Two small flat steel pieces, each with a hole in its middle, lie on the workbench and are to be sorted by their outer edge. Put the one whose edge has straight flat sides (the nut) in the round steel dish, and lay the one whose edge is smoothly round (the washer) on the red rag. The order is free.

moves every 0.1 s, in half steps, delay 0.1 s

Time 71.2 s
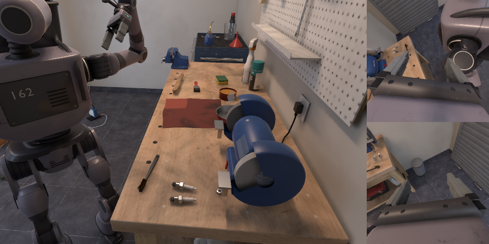C531 R345572318572556460454496411094e267599357 L433551479480564426427541554094e443579556

hold
L508510490
L523524474500498500500
L541538454500488504500
L558548437501476509500
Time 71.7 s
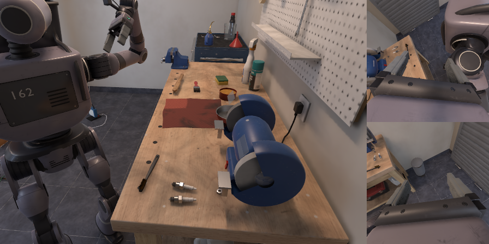C531 R345572318572556460454496411094e267599357 L438556474482564425424540552094e443580556

L570554428501470509500
L576552424501468509500
L577548422500466511500
L577548420500466511500
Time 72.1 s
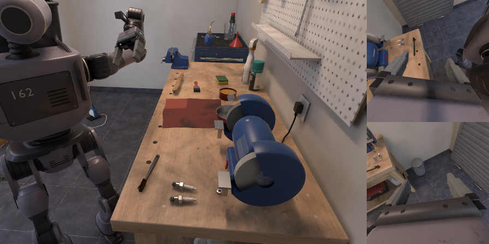C531 R345572318572556460454496411094e267599357 L452567459493563423412533535094e443576557

L577546422498466510500
L579546421499466508500
L579544421501466509500
L577544420500466511500
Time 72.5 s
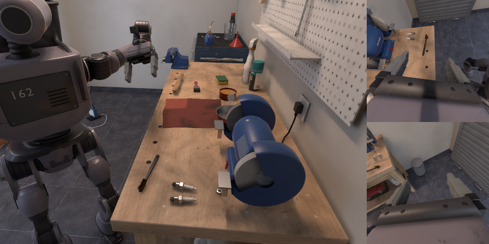C531 R345572318572556460454496411094e267599357 L468577443507564423405527514094e453569551

L577544420498466510500
L577546420498466510500
L577548422500466511500
L575552421500466511500
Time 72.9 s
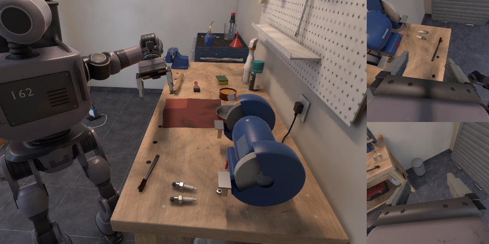C531 R345572318572556460454496411094e267599357 L484586427519565426402519492094e470572536

L575554421501466509500
L572556423501466509500e555548405
L568558423500466511500
L564558426498466510460
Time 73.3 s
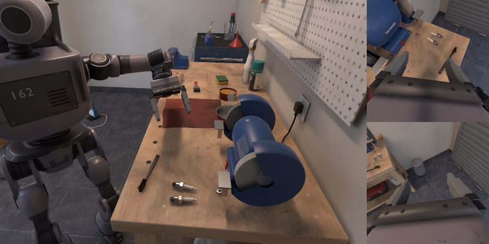C531 R345572318572556460454496411094e267599357 L498598411530567432405513470094e482582517

L564566426498466510460
L564568426500466511460
L562568427500466511460
L562568427500466511469
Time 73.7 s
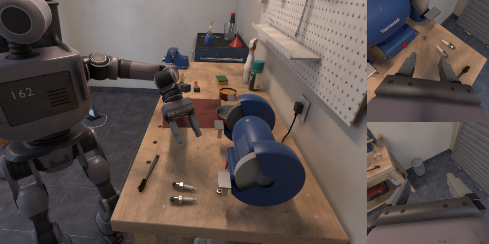C531 R345572318572556460454496411094e267599357 L511611395540570441414506449054e486591498

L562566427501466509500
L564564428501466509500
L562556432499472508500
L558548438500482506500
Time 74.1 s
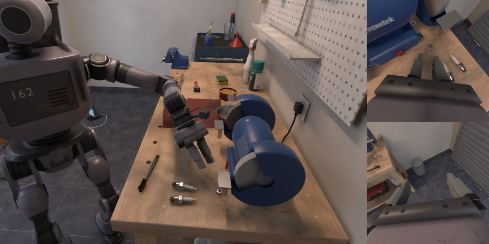C531 R345572318572556460454496411094e267599357 L522623382547573450426501433027e485596483

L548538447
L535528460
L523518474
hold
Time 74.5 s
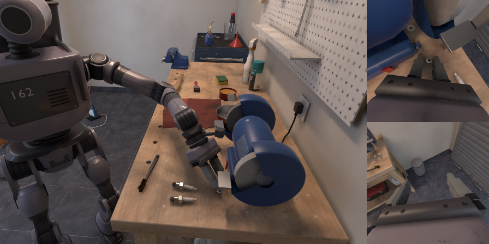C531 R345572318572556460454496411094e267599357 L531631372548574452429500429027e482597466

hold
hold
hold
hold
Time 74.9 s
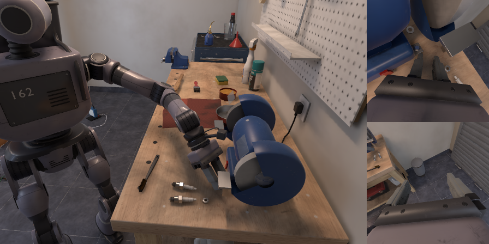C531 R345572318572556460454496411094e267599357 L532631372548573452429500429027e482597466

hold
L497500497500500500526
L481494482505500504500
L461488466509502510500
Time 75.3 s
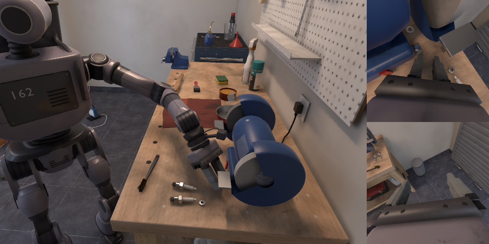C531 R345572318572556460454496411094e267599357 L530631371547575453430500429035e481597464

L443486453512504513500
L440492449514504514500
L449504455512502513500
L465516469507502509500
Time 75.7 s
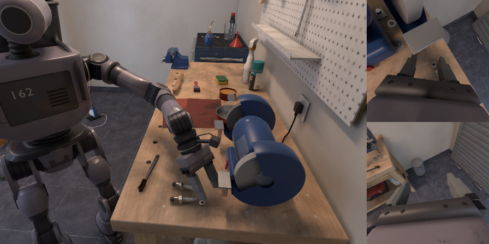C531 R345572318572556460454496411094e267599357 L520629362540582458428500431053e478594455

L482514485
L493506495502500501500
hold
L500500500
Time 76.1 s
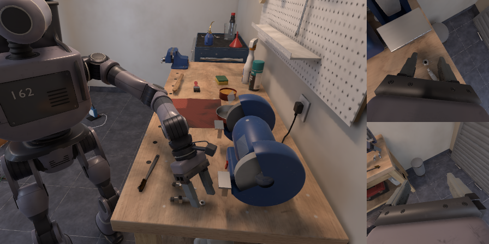C531 R345572318572556460454496411094e267599357 L517631359538584461428500431053e475593449

hold
L502504501
L503508499500502500500
L504510500500504500500
L503510499
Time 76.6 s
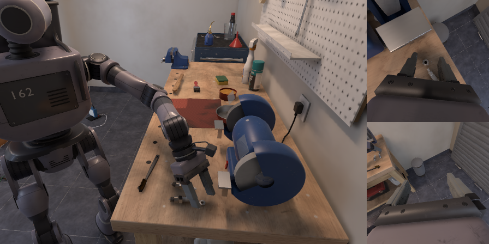C531 R345572318572556460454496411094e267599357 L517632359537584460427500431053e475593449

L503508499500502500500
L503508499
L503510499
L502510501
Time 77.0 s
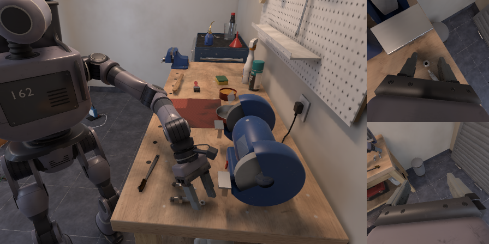C531 R345572318572556460454496411094e267599357 L518634359537584460426500432053e475594449

L500510500
L500510500
L500512500
L500512500
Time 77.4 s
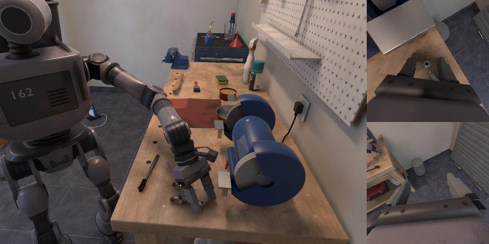C531 R345572318572556460454496411094e267599357 L518635359537584460426500432053e475594449

L500500500
hold
hold
hold
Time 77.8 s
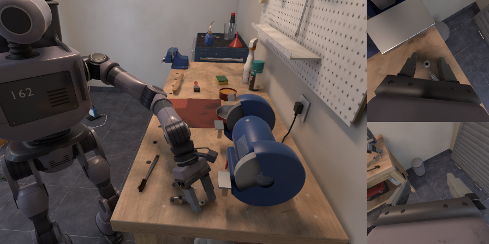C531 R345572318572556460454496411094e267599357 L518636359537584460426500432053e475594449

hold
hold
L500500500500500500460
L500500500500500500460
L500500500500500500460
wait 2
L501500498500500500471
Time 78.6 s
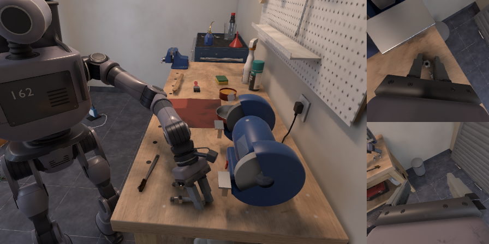C531 R345572318572556460454496411094e267599357 L518636359537584460426500432015e475594449

hold
L500500500
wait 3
L499490502
L496476505
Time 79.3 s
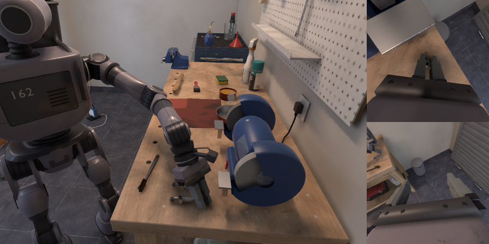C531 R345572318572556460454496411094e267599357 L518636359537584460426500432015e474594449

L490464515
L483460528
L477462549
L472466568500496500500
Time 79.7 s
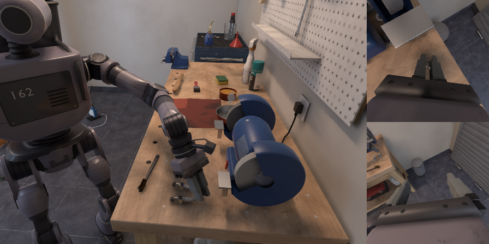C531 R345572318572556460454496411094e267599357 L516629362537584460426500432015e477593453

L472472590500492500500
L476476604500490500500
L485482612500488500500
L491488614500486500500
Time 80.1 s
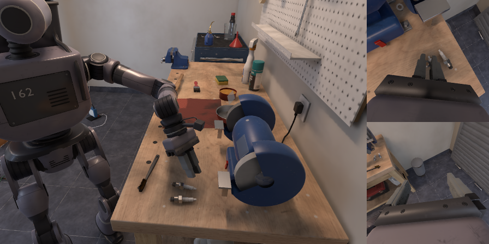C531 R345572317572556460454496411094e267599357 L510623379539583461429500429015e484595470

L499490615500486500500
L507492616501486498500
L514492615501486498500
L521494613500486500500
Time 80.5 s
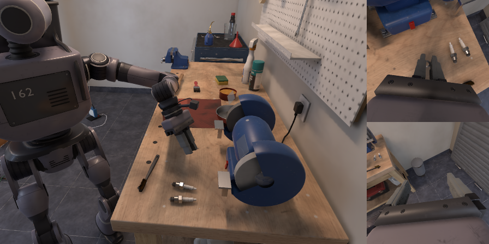C531 R345572318572556460454496411094e267599357 L510620406544582465437500422015e486593498

L528494613500486500500
L535496612500486500500
L539496607500488500500
L546496605500488500500
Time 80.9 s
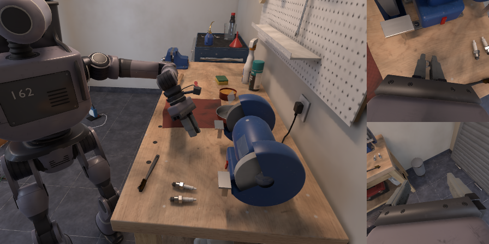C531 R345572318572556460454496411094e267599357 L516619429548582469445500416015e481585519

L551496603500486500500
L556496600501486498500
L562498596501486498500
L568500592498486499500
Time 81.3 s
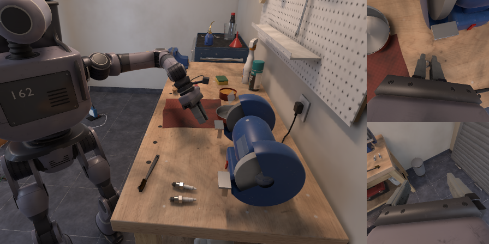C531 R345572318572556460454496411094e267599357 L527618450551582474454501411015e473574533

L576500588498486499500
L578502583501488498500
L584504579501488498500
L586506571499488497500
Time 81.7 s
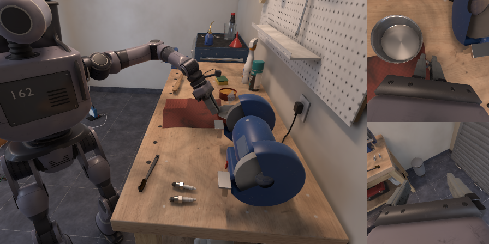C531 R345572318572556460454496411094e267599357 L543619468554582478462500408015e469569537

L582510559498490499500
L574514543500494500500
L558516526
L544518514
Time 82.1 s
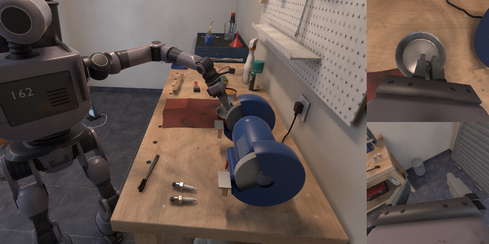C531 R345572318572556460454496411094e267599357 L557621479555581481467500405015e471572535

L523512507
hold
hold
hold
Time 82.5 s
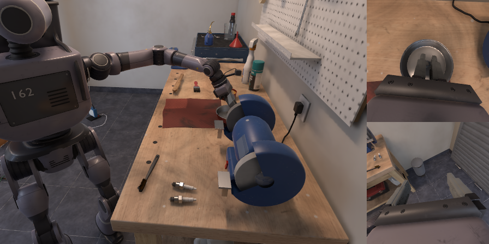C531 R345572318572556460454496411094e267599357 L563623481555581481468500405015e473575532

L500520500
L500538500
L500544500
L500534500
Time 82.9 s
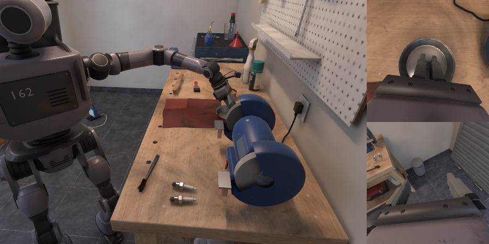C531 R345572318572556460454496411094e267599357 L563627481555581481468500405015e474576532

L500522500
L500514500500500500516
hold
hold
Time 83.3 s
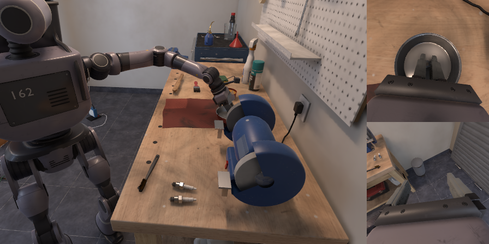C531 R345572318572556460454496411094e267599357 L563632481555581481468500405015e474576532

hold
hold
hold
hold
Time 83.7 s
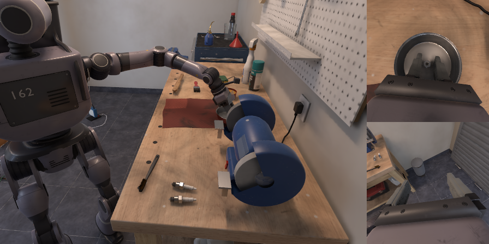C531 R345572318572556460454496411094e267599357 L563632481555581481468500405031e474577532

hold
L495478496
L488454491498502499500
L472438477497510497500
L455444461495522496500
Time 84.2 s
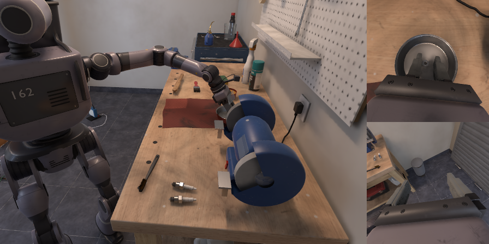C531 R345572318572556460454496411094e267599357 L562628480555581481467500406031e473575533

L443456448491530496500
L438468444489534496500e477480526
L435480441489536494500e479484522
L435486441489538494500
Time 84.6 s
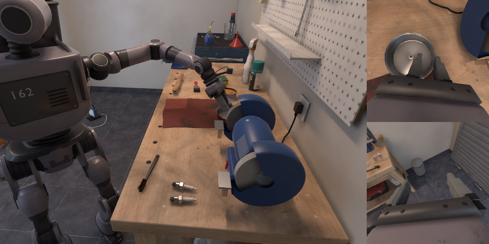C531 R345572318572556460454496411094e267599357 L550618469552577464447496415031e468569539

L432492442491538495500
L430496441491536496500
L430498441489536496500
L431500444489536494500
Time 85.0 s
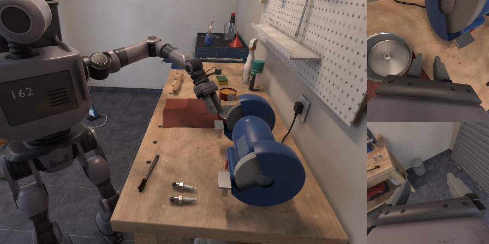C531 R345572318572556460454496411094e267599357 L537616458544573448429493430031e465567541

L430500441489538494500
L430502441489538496500
L430504441489536496500
L429508443489536494500
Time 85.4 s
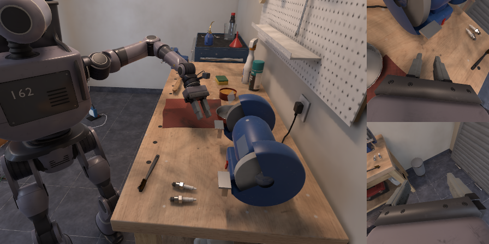C531 R345572318572556460454496411094e267599357 L523616446531567432413492452031e464566542

L428508443489536494500
L429508443489536494500
L431510444491538495500
L431512446491538496500
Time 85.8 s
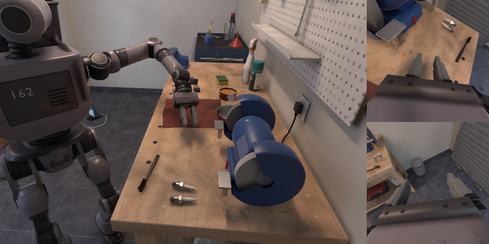C531 R345572318572556460454496411094e267599357 L506618433513559421402494479031e468570539

L429514445489536496500
L429516445489536494500
L433518445489536494500
L437522446491536495500
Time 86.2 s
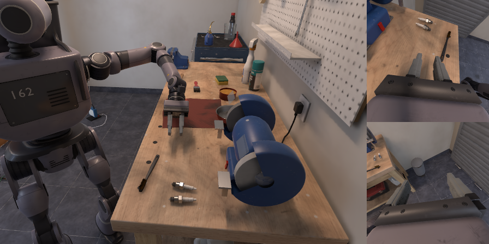C531 R345572318572556460454496411094e267599357 L493620423496554416400496503031e471574535

L441526448493526497500
L449530453494516498500
L465532463
L481528476
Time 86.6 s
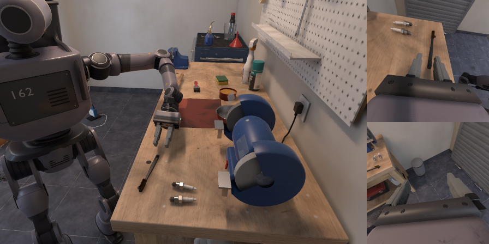C531 R345572318572556460454496411094e267599357 L481626412481550415402499522031e477581527

L493518489
hold
L500500500
hold
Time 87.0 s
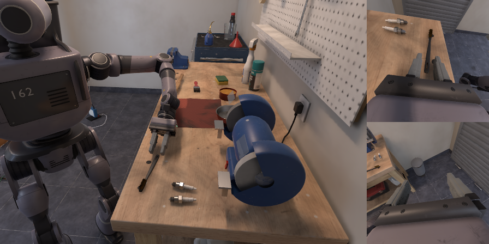C531 R345572318572556460454496411094e267599357 L479630409480549415403500523031e478583524

hold
hold
L500504500
L498508499501502498500
L497510497
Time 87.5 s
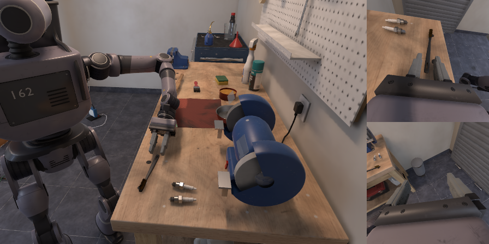C531 R345572318572556460454496411094e267599357 L478630409480550415403500523031e478584524

L499510497
L499510497502500501500
L498508499
L498508499
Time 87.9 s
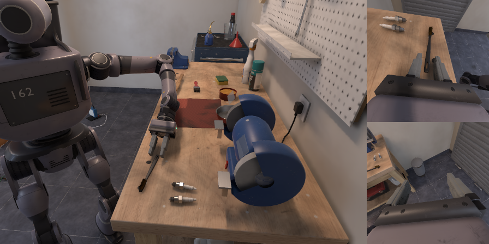C531 R345572318572556460454496411094e267599357 L478632408480550416403500523031e479584524

L500510500
L500510500
L500510500
L500512500
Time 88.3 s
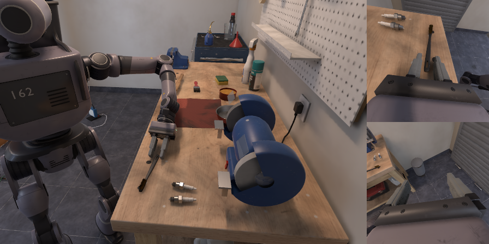C531 R345572318572556460454496411094e267599357 L478634408480550416403500523031e479585523

L500512500
L500512500
L500500500
hold
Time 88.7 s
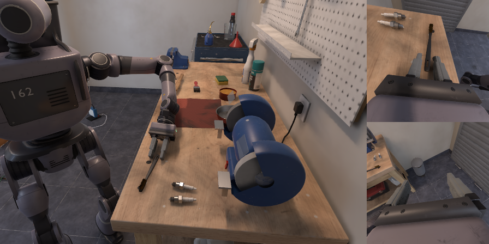C531 R345572318572556460454496411094e267599358 L478635408480550416403500523031e479585523

hold
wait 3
L500500500500500500469
hold
hold
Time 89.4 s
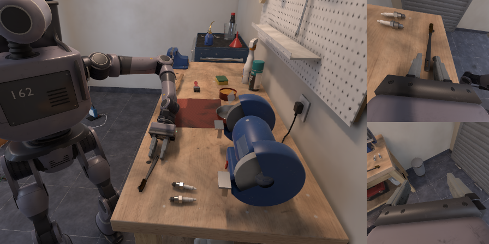C531 R345572318572556460454496411094e267599357 L478635408480550416403500523031e479585523

hold
hold
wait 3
L501488498
L501474496500498500500
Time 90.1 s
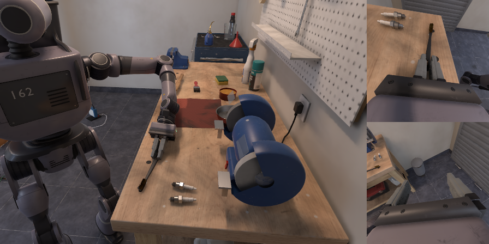C531 R345572318572556460454496411094e267599357 L478634408480550416403500523013e479585523

L504470495500490500500
L507476494502482501500
L508478490504476501500
L509478488504472501500
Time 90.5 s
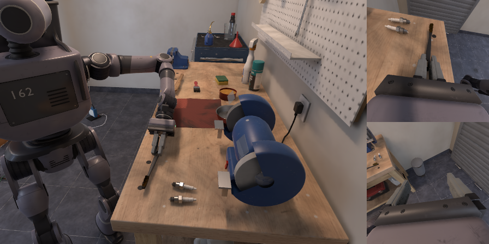C531 R345572318572556460454496411094e267599357 L479629407487551415401500515013e479583524

L510478485504468501500
L513478482503464503500
L515478478503462503500
L517478477503460503500
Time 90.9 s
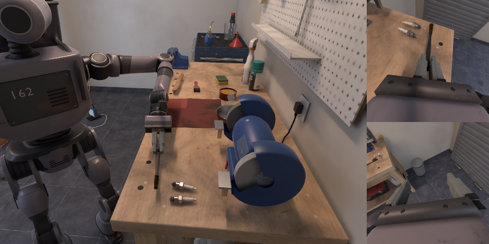C531 R345572318572556460454496411094e267599357 L481624403508554416401498489013e480584521

L519480473503460503500
L519482473503460503500
L517486472504462501500
L517488472504460501500
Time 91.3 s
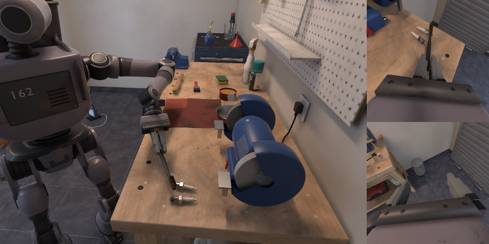C531 R345572318572556460454496411094e267599357 L485620398530556423407497462013e483589511

L517492472504460501500
L517492472503462503500
L516494474503462503500
L518496475504462501500
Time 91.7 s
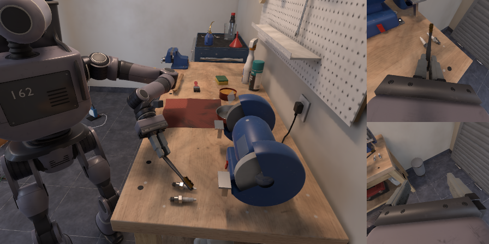C531 R345572318572556460454496411094e267599357 L488619392546558433419496441013e485593499

L518498475504462501500
L518500475506462502500
L516502476506462502500
L517502477504462501500e489498423
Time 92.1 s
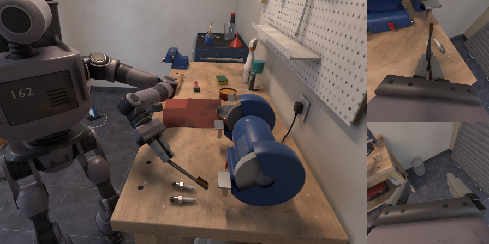C531 R345572318572556460454496411094e267599357 L492618386563561453442498419013e484597478

L519502477503462503500e489484427
L521502478503462503500e488474429
L518504481504464501500e488470436
L516504485504468501500e488472446
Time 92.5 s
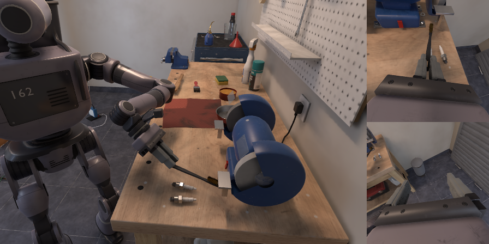C531 R345572318572556460454496411094e267599358 L496619382572564473466499406013e482593464

L516502487504476501500e488476457
L515504489501484503500e492480471
L514504490500490500500e494484481
L512504492e499484491
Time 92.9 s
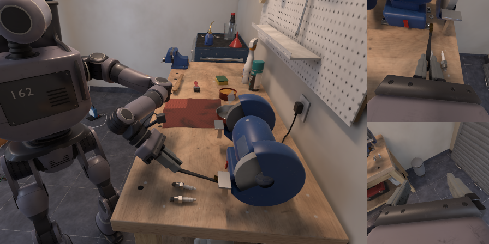C531 R345572318572556460454496411094e267599357 L499620379575565484479500402013e480589458

L508504495
L505500498
hold
hold
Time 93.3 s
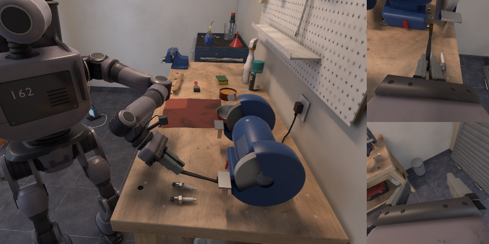C531 R345572318572556460454496411094e267599357 L501620378575564484479500402013e480587456

L518498498499500504500e504490506
L536496496495498509500e510476514
L555494495491498514500
L566494495487498517500
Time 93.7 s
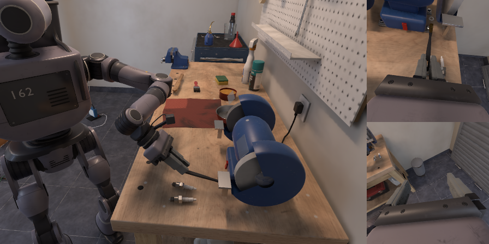C531 R345572318572556460454496411094e267599357 L506620378572567483480497402013e481585457

L574494496487498518500
L577494495485496518500
L570496495485496516500
L562500496486496514500
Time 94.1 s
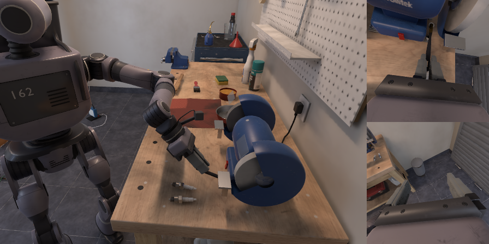C531 R345572318572556460454496411094e267599357 L523619377563575478485484402013e483583461

L544504495489496511500
L531508497493496508500
L518512498
L509512499
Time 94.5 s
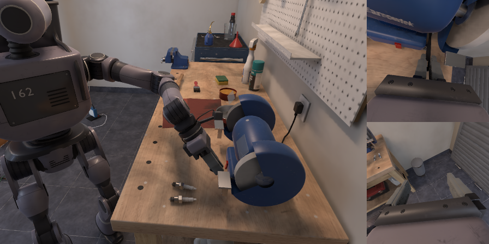C531 R345572318572556460454496411094e267599357 L530620376559577475488478403013e483584461

L504510500
L500508500
L494506498
L491504496
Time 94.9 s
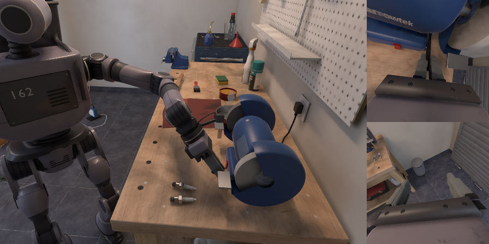C531 R345572318572556460454496411094e267599357 L531622376559577475488478403013e482585460

L485500494
L479500492
L476500491
L476500491
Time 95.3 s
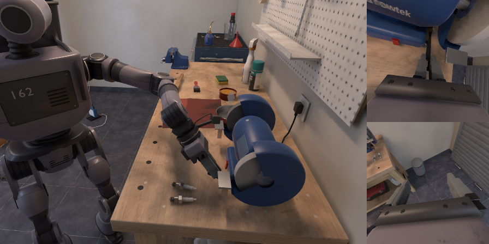C531 R345572318572556460454496411094e267599357 L527622375559577475488478403013e482585460

L476500491
L478500490
L484502492
L489502496
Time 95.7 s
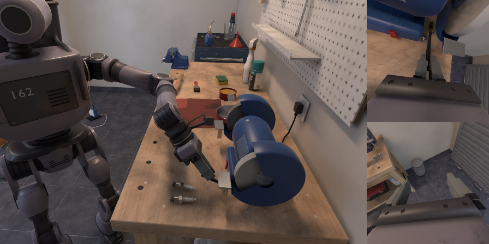C531 R345572318572556460454496411094e267599357 L523622373559577475488478403013e482585458

hold
L498500499
hold
hold
L495500496507504498500
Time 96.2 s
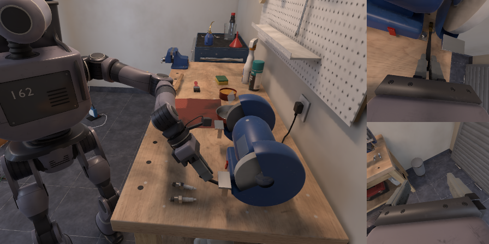C531 R345572318572556460454496411094e267599357 L521622373559577475488478403013e481585458

L492502493513506499500
L488502487518508498500
L486502486520508499500
L481500488520508499500
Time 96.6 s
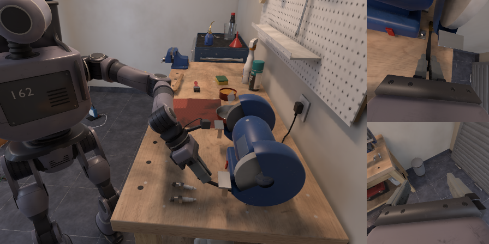C531 R345572318572556460454496411094e267599357 L519623370559579481483490402013e479584452

L477498493516506497500
L472496500511504500500
L467496502506504502500
L465498508503504503500
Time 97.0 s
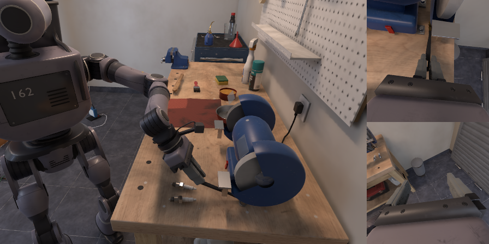C531 R345572318572556460454496411094e267599357 L514622370558580486479498402013e477583450

L466498511501504503500
L467500513502508501500
L466500515504510501500
L466502517504510500500
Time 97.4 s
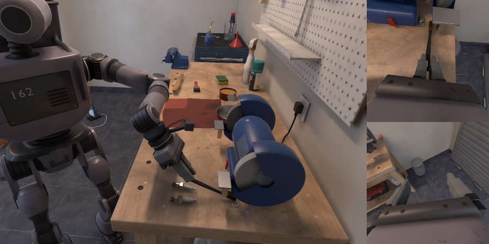C531 R345572318572556460454496411094e267599357 L507622372557581484474499403013e479583453

L464502516502508501500
L466502515
L472500513500502500500
L479500509
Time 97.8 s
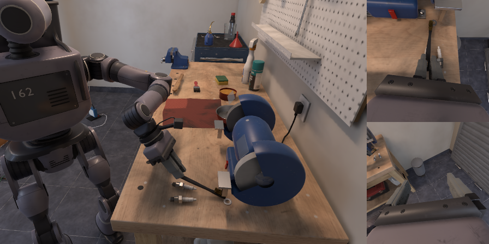C531 R345572318572556460454496411094e267599357 L500622376556581482470500405013e481584456

L485500505
L492500503
hold
L500500500
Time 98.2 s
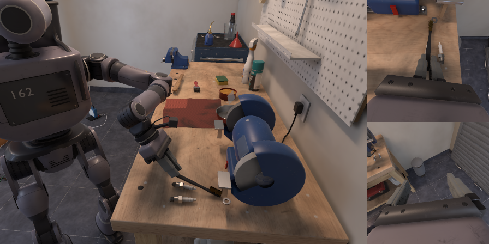C531 R345572318572556460454496411094e267599357 L498622376556581482470500405013e481584457

hold
L500500500500502500500
L506498507498510499500
L514496514497516497500
L530498516496526494500
L544504513498532495500
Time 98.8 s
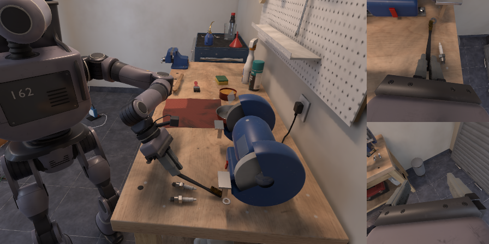C531 R345572318572556460454496411094e267599357 L499622378556580478464499407013e482584460

L551504506498530499500
L546502498501524503500
L531498492503512508500
L516496491505504510500
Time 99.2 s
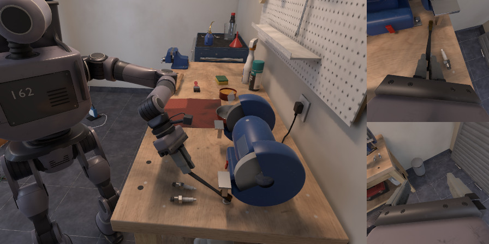C531 R345572318572556460454496411094e267599357 L509622379550580466445499417013e485584469

L507494494505500508500
L503496499506500507500
L497496501
L492498505501500503500
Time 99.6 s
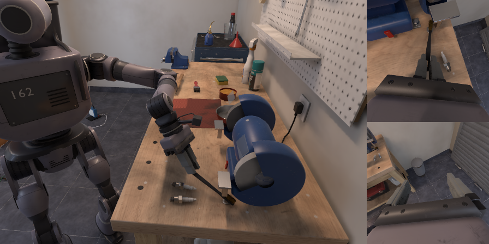C531 R345572318572556460454496411094e267599357 L511621378545584469445499417013e485583467

L484498509501500503500e503494510
L480500514e504494512
L477500515
L477502517
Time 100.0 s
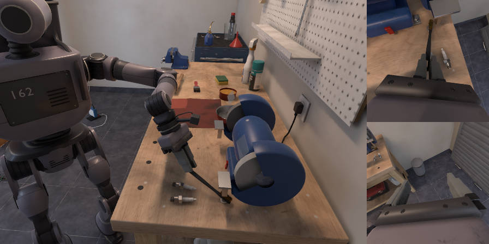C531 R345572318572556460454496411094e267599357 L507621380544584470445499417013e486582469

L477502515
L480502514
L486500510
L492500505
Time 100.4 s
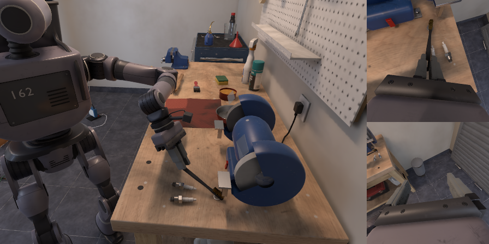C531 R345572318572556460454496411094e267599357 L503621383544584470445499417012e486583471

L495500502
hold
hold
hold
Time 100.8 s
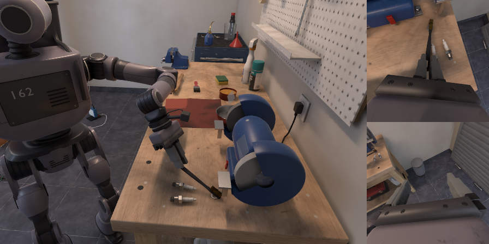C531 R345572318572556460454496411094e267599357 L502621384544585470445499417012e486583472

L492490503
L487478506498504499500
L484474509496512499500
L481482512494520498500
L478486517491528496500
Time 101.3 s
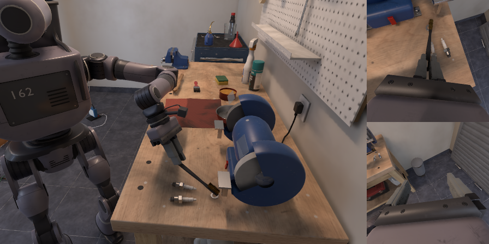C531 R345572318572556460454496411094e267599357 L499618385543584467442498419012e487582474

L475488521489534496500
L474492524489536496500
L471498525489536496500
L472502528489536496500
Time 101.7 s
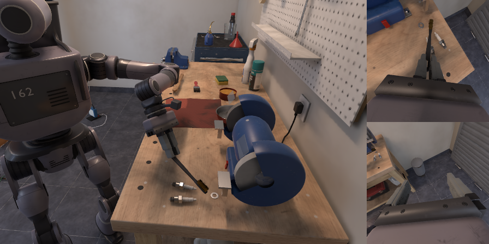C531 R345572318572556460454496411094e267599357 L494615389536580452425495434013e488582485

L474502529489536496500
L475506527489538496500
L475508527489538496500
L477512528489536496500
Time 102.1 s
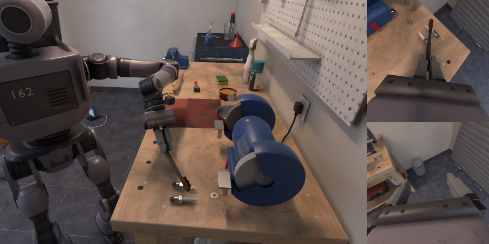C531 R345572318572556460454496411094e267599357 L488616395522574436409493460013e486583503

L477516528491536496500
L477520528491536496500
L479520526489536496500
L480524525489536496500
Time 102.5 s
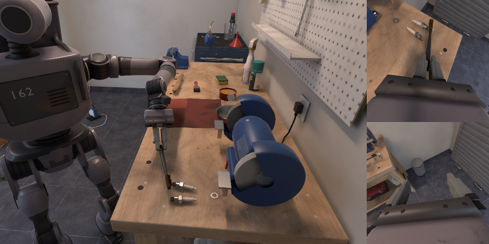C531 R345572318572556460454496411094e267599357 L483620401507568427401494485013e483583515

L481526523489536496500
L484530520489538494500
L487532518489536494500
L491532514491532496500
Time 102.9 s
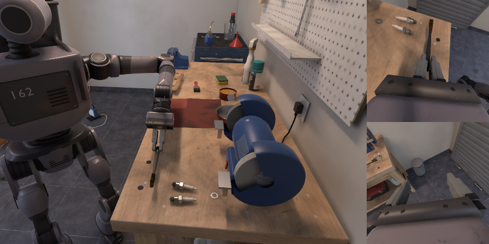C531 R345572318572556460454496411094e267599357 L479625406489562422401497512013e480583520

L492530510493524497500
L493532506494516498500
L496534505
L499528504
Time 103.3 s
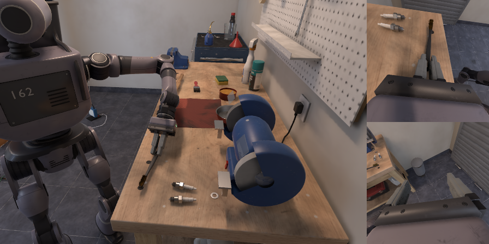C531 R345572318572556460454496411094e267599357 L478631408479559422403499526013e480584521

L499518502500500500521
hold
hold
hold
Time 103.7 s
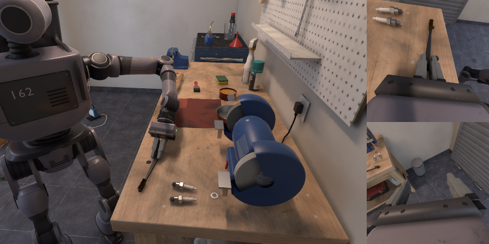C531 R345572318572556460454496411094e267599357 L478635408478558422404500526013e480585521

hold
hold
hold
hold
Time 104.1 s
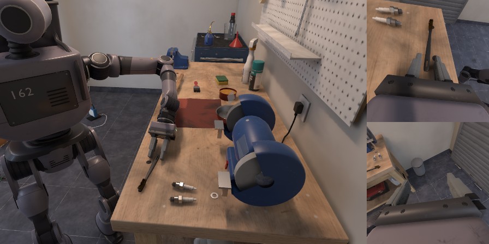C531 R345572318572556460454496411094e267599357 L478635408478558422404500526033e480585521

hold
hold
hold
hold
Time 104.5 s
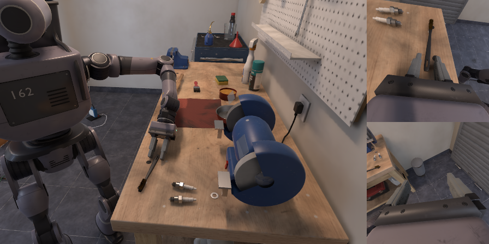C531 R345572318572556460454496411094e267599357 L478635408478559422404500526034e480585521

hold
hold
hold
L501498498
L504482495503494499500
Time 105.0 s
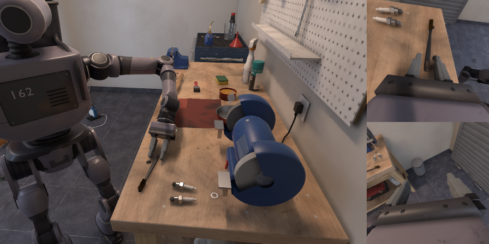C531 R345572318572556460454496411094e267599357 L478635408478559422404500526034e480585521

L512462492503488499500
L527448478504478500500e507482492
L545448466507470503500
L559456452507464503500
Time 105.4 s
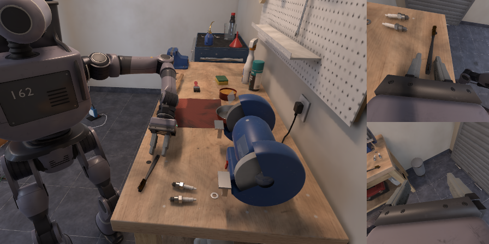C531 R345572318572556460454496411094e267599357 L481629406485560421402500518034e481583520

L565470448507464503500
L568482445508464501500
L571490443508464501514
L571498443508462501500
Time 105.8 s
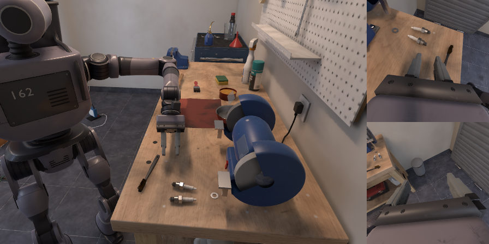C531 R345572318572556460454496411094e267599357 L495621394506565424400498490034e486584506

L568504445507462503500
L568510445507464503500
L568514445508464501500
L565520446508464501500
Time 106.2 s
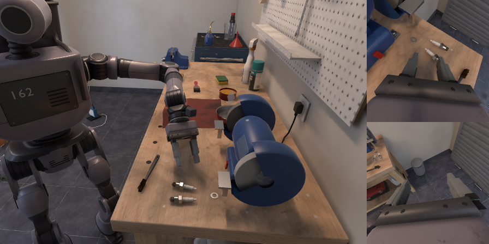C531 R345572318572556460454496411094e267599357 L510622382524570432406498465048e488585489

L563524447508464501500
L556528453508468501500e489500417
L548530458506474500500
L536528467502484501500
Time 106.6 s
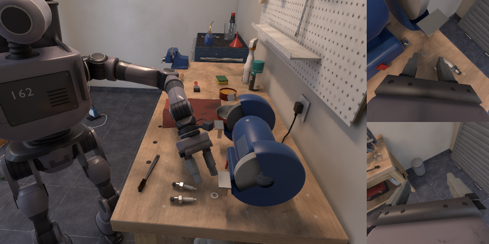C531 R345572317572556460454496411094e267599357 L522627372538573444417500444048e486586471

L524528475502494501500
L514518486
L504508495
L498502499
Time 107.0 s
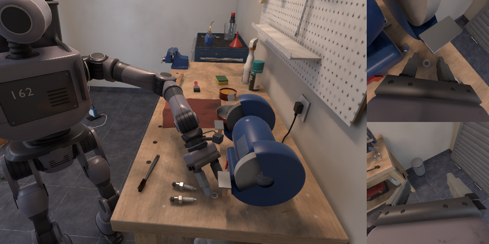C531 R345572318572556460454496411094e267599357 L527631367541574447420500440048e484587466

hold
L500502500
L503514497498500499500
L504524495
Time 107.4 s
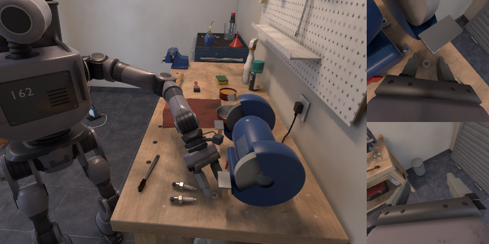C531 R345572318572556460454496411094e267599357 L527632367541574446420500440048e484588466

L504526495
L503516499
L500508500
hold
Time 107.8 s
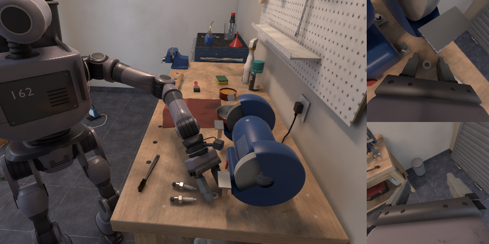C531 R345572318572556460454496411094e267599357 L528635366541573446420500440048e483589465

L500506500499500502500
L500506500499500502460
L500506500499500502460
L500506500500500500460
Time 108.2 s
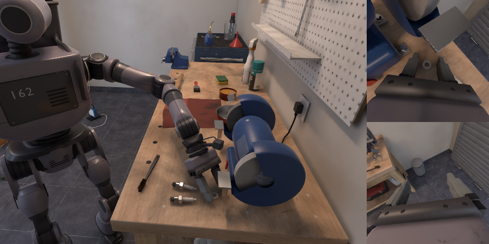C531 R345572318572556460454496411094e267599357 L528635366541573445420500440048e483589465

hold
L495506496499502502469
hold
hold
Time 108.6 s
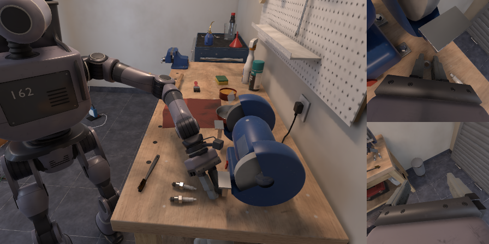C531 R345572318572556460454496411094e267599357 L528635366541573445420500440022e483590465

hold
L496492505
L489478513
L480460531
L469454553500498500500
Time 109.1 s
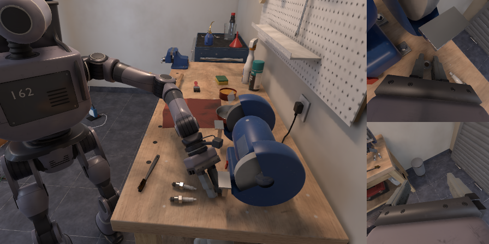C531 R345572317572556460454496411094e267599357 L526633368541573445420500440022e485588469

L466460579502492501500
L463468597502486501500
L466476611501480503500
L471484615501478503500
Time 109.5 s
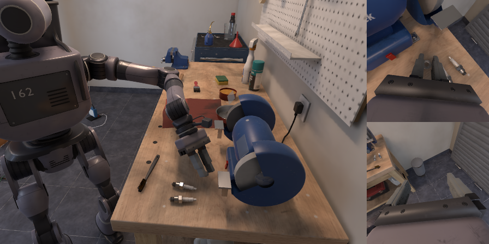C531 R345572317572556460454496411094e267599357 L520625382543573447423500436022e487585483

L479490618503478503500e495478599
L485492618503478503500
L491494621503478503500
L494496622501478503500
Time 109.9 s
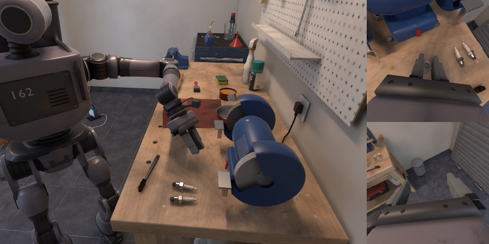C531 R345572318572556460454496411094e267599357 L515622406550574455434499425022e486582503

L497498621502478501500
L501500622502478501500
L505500622501478503500
L509502623503478503500
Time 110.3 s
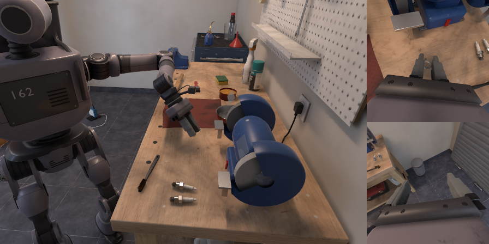C531 R345572318572556460454496411094e267599357 L514621434556575465448499415022e476577528

L512502620503478503500
L515504619501478503500
L517508620501478503500
L521510619502480501500
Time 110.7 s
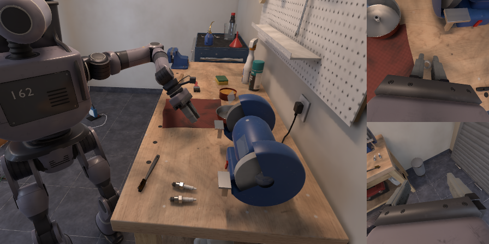C531 R345572318572556460454496411094e267599357 L517622460559577475462499408022e462571544

L524516616502480501500e431482551
L526524612501480503500
L524532595502486501500
L521538574502494501500
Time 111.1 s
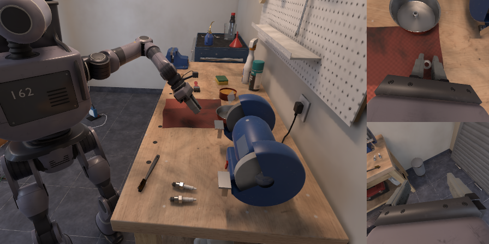C531 R345572318572556460454496411094e267599357 L522626483561577484475499403022e450567553

L514540548500498500500
L509536527
L505526510
L501516503500500500516
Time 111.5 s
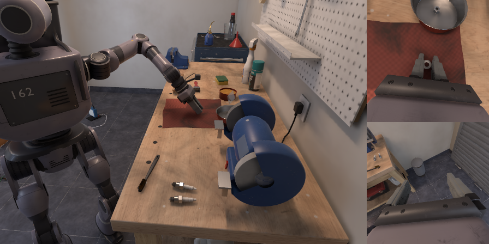C531 R345572318572556460454496411094e267599357 L524634492561577485477499403022e448567553

hold
L500502500
hold
hold
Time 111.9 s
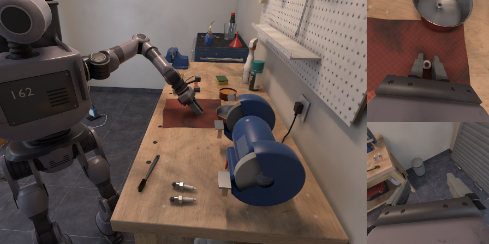C531 R345572318572556460454496411094e267599357 L524635492561577485477499403038e448567553

hold
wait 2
L496478499
L493452502500500500540
L481422506500500500540
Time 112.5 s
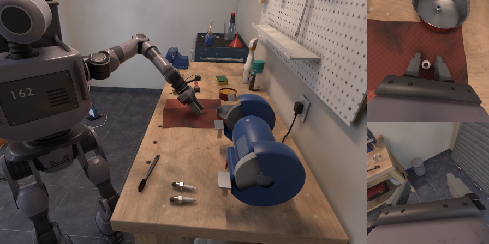C531 R345572318572556460454496411094e267599357 L524630492562577485477499403038e446566554

L469402508500500500540
L453398512500500500540e441486520
L439408513500500500540e431490523
L437430515500500500540e433492519
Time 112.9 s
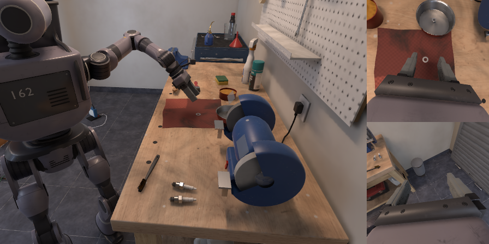C531 R345572318572556460454496411094e267599357 L515610495562577485477500403078e435562558

L446452514500500500516
L467476509
hold
hold
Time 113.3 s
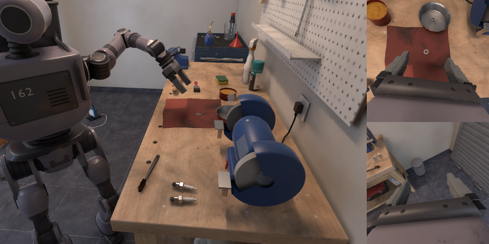C531 R345572318572556460454496411094e267599357 L507604496562577485477500403094e426561560

hold
hold
hold
hold
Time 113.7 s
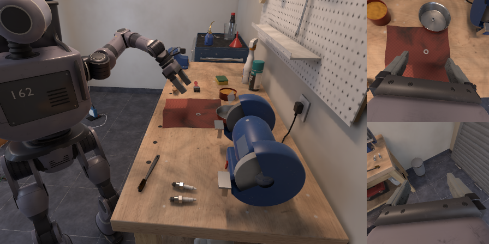C531 R345572318572556460454496411094e267599357 L507604496562577485477500403094e427561560

hold
hold
hold
hold
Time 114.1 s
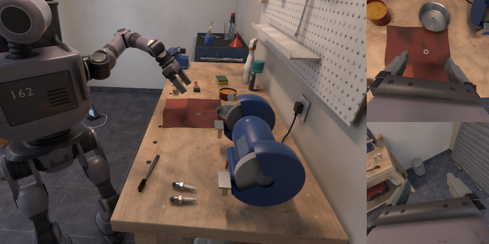C531 R345572318572556460454496411094e267599357 L507604496562577485477500403094e427561560

done
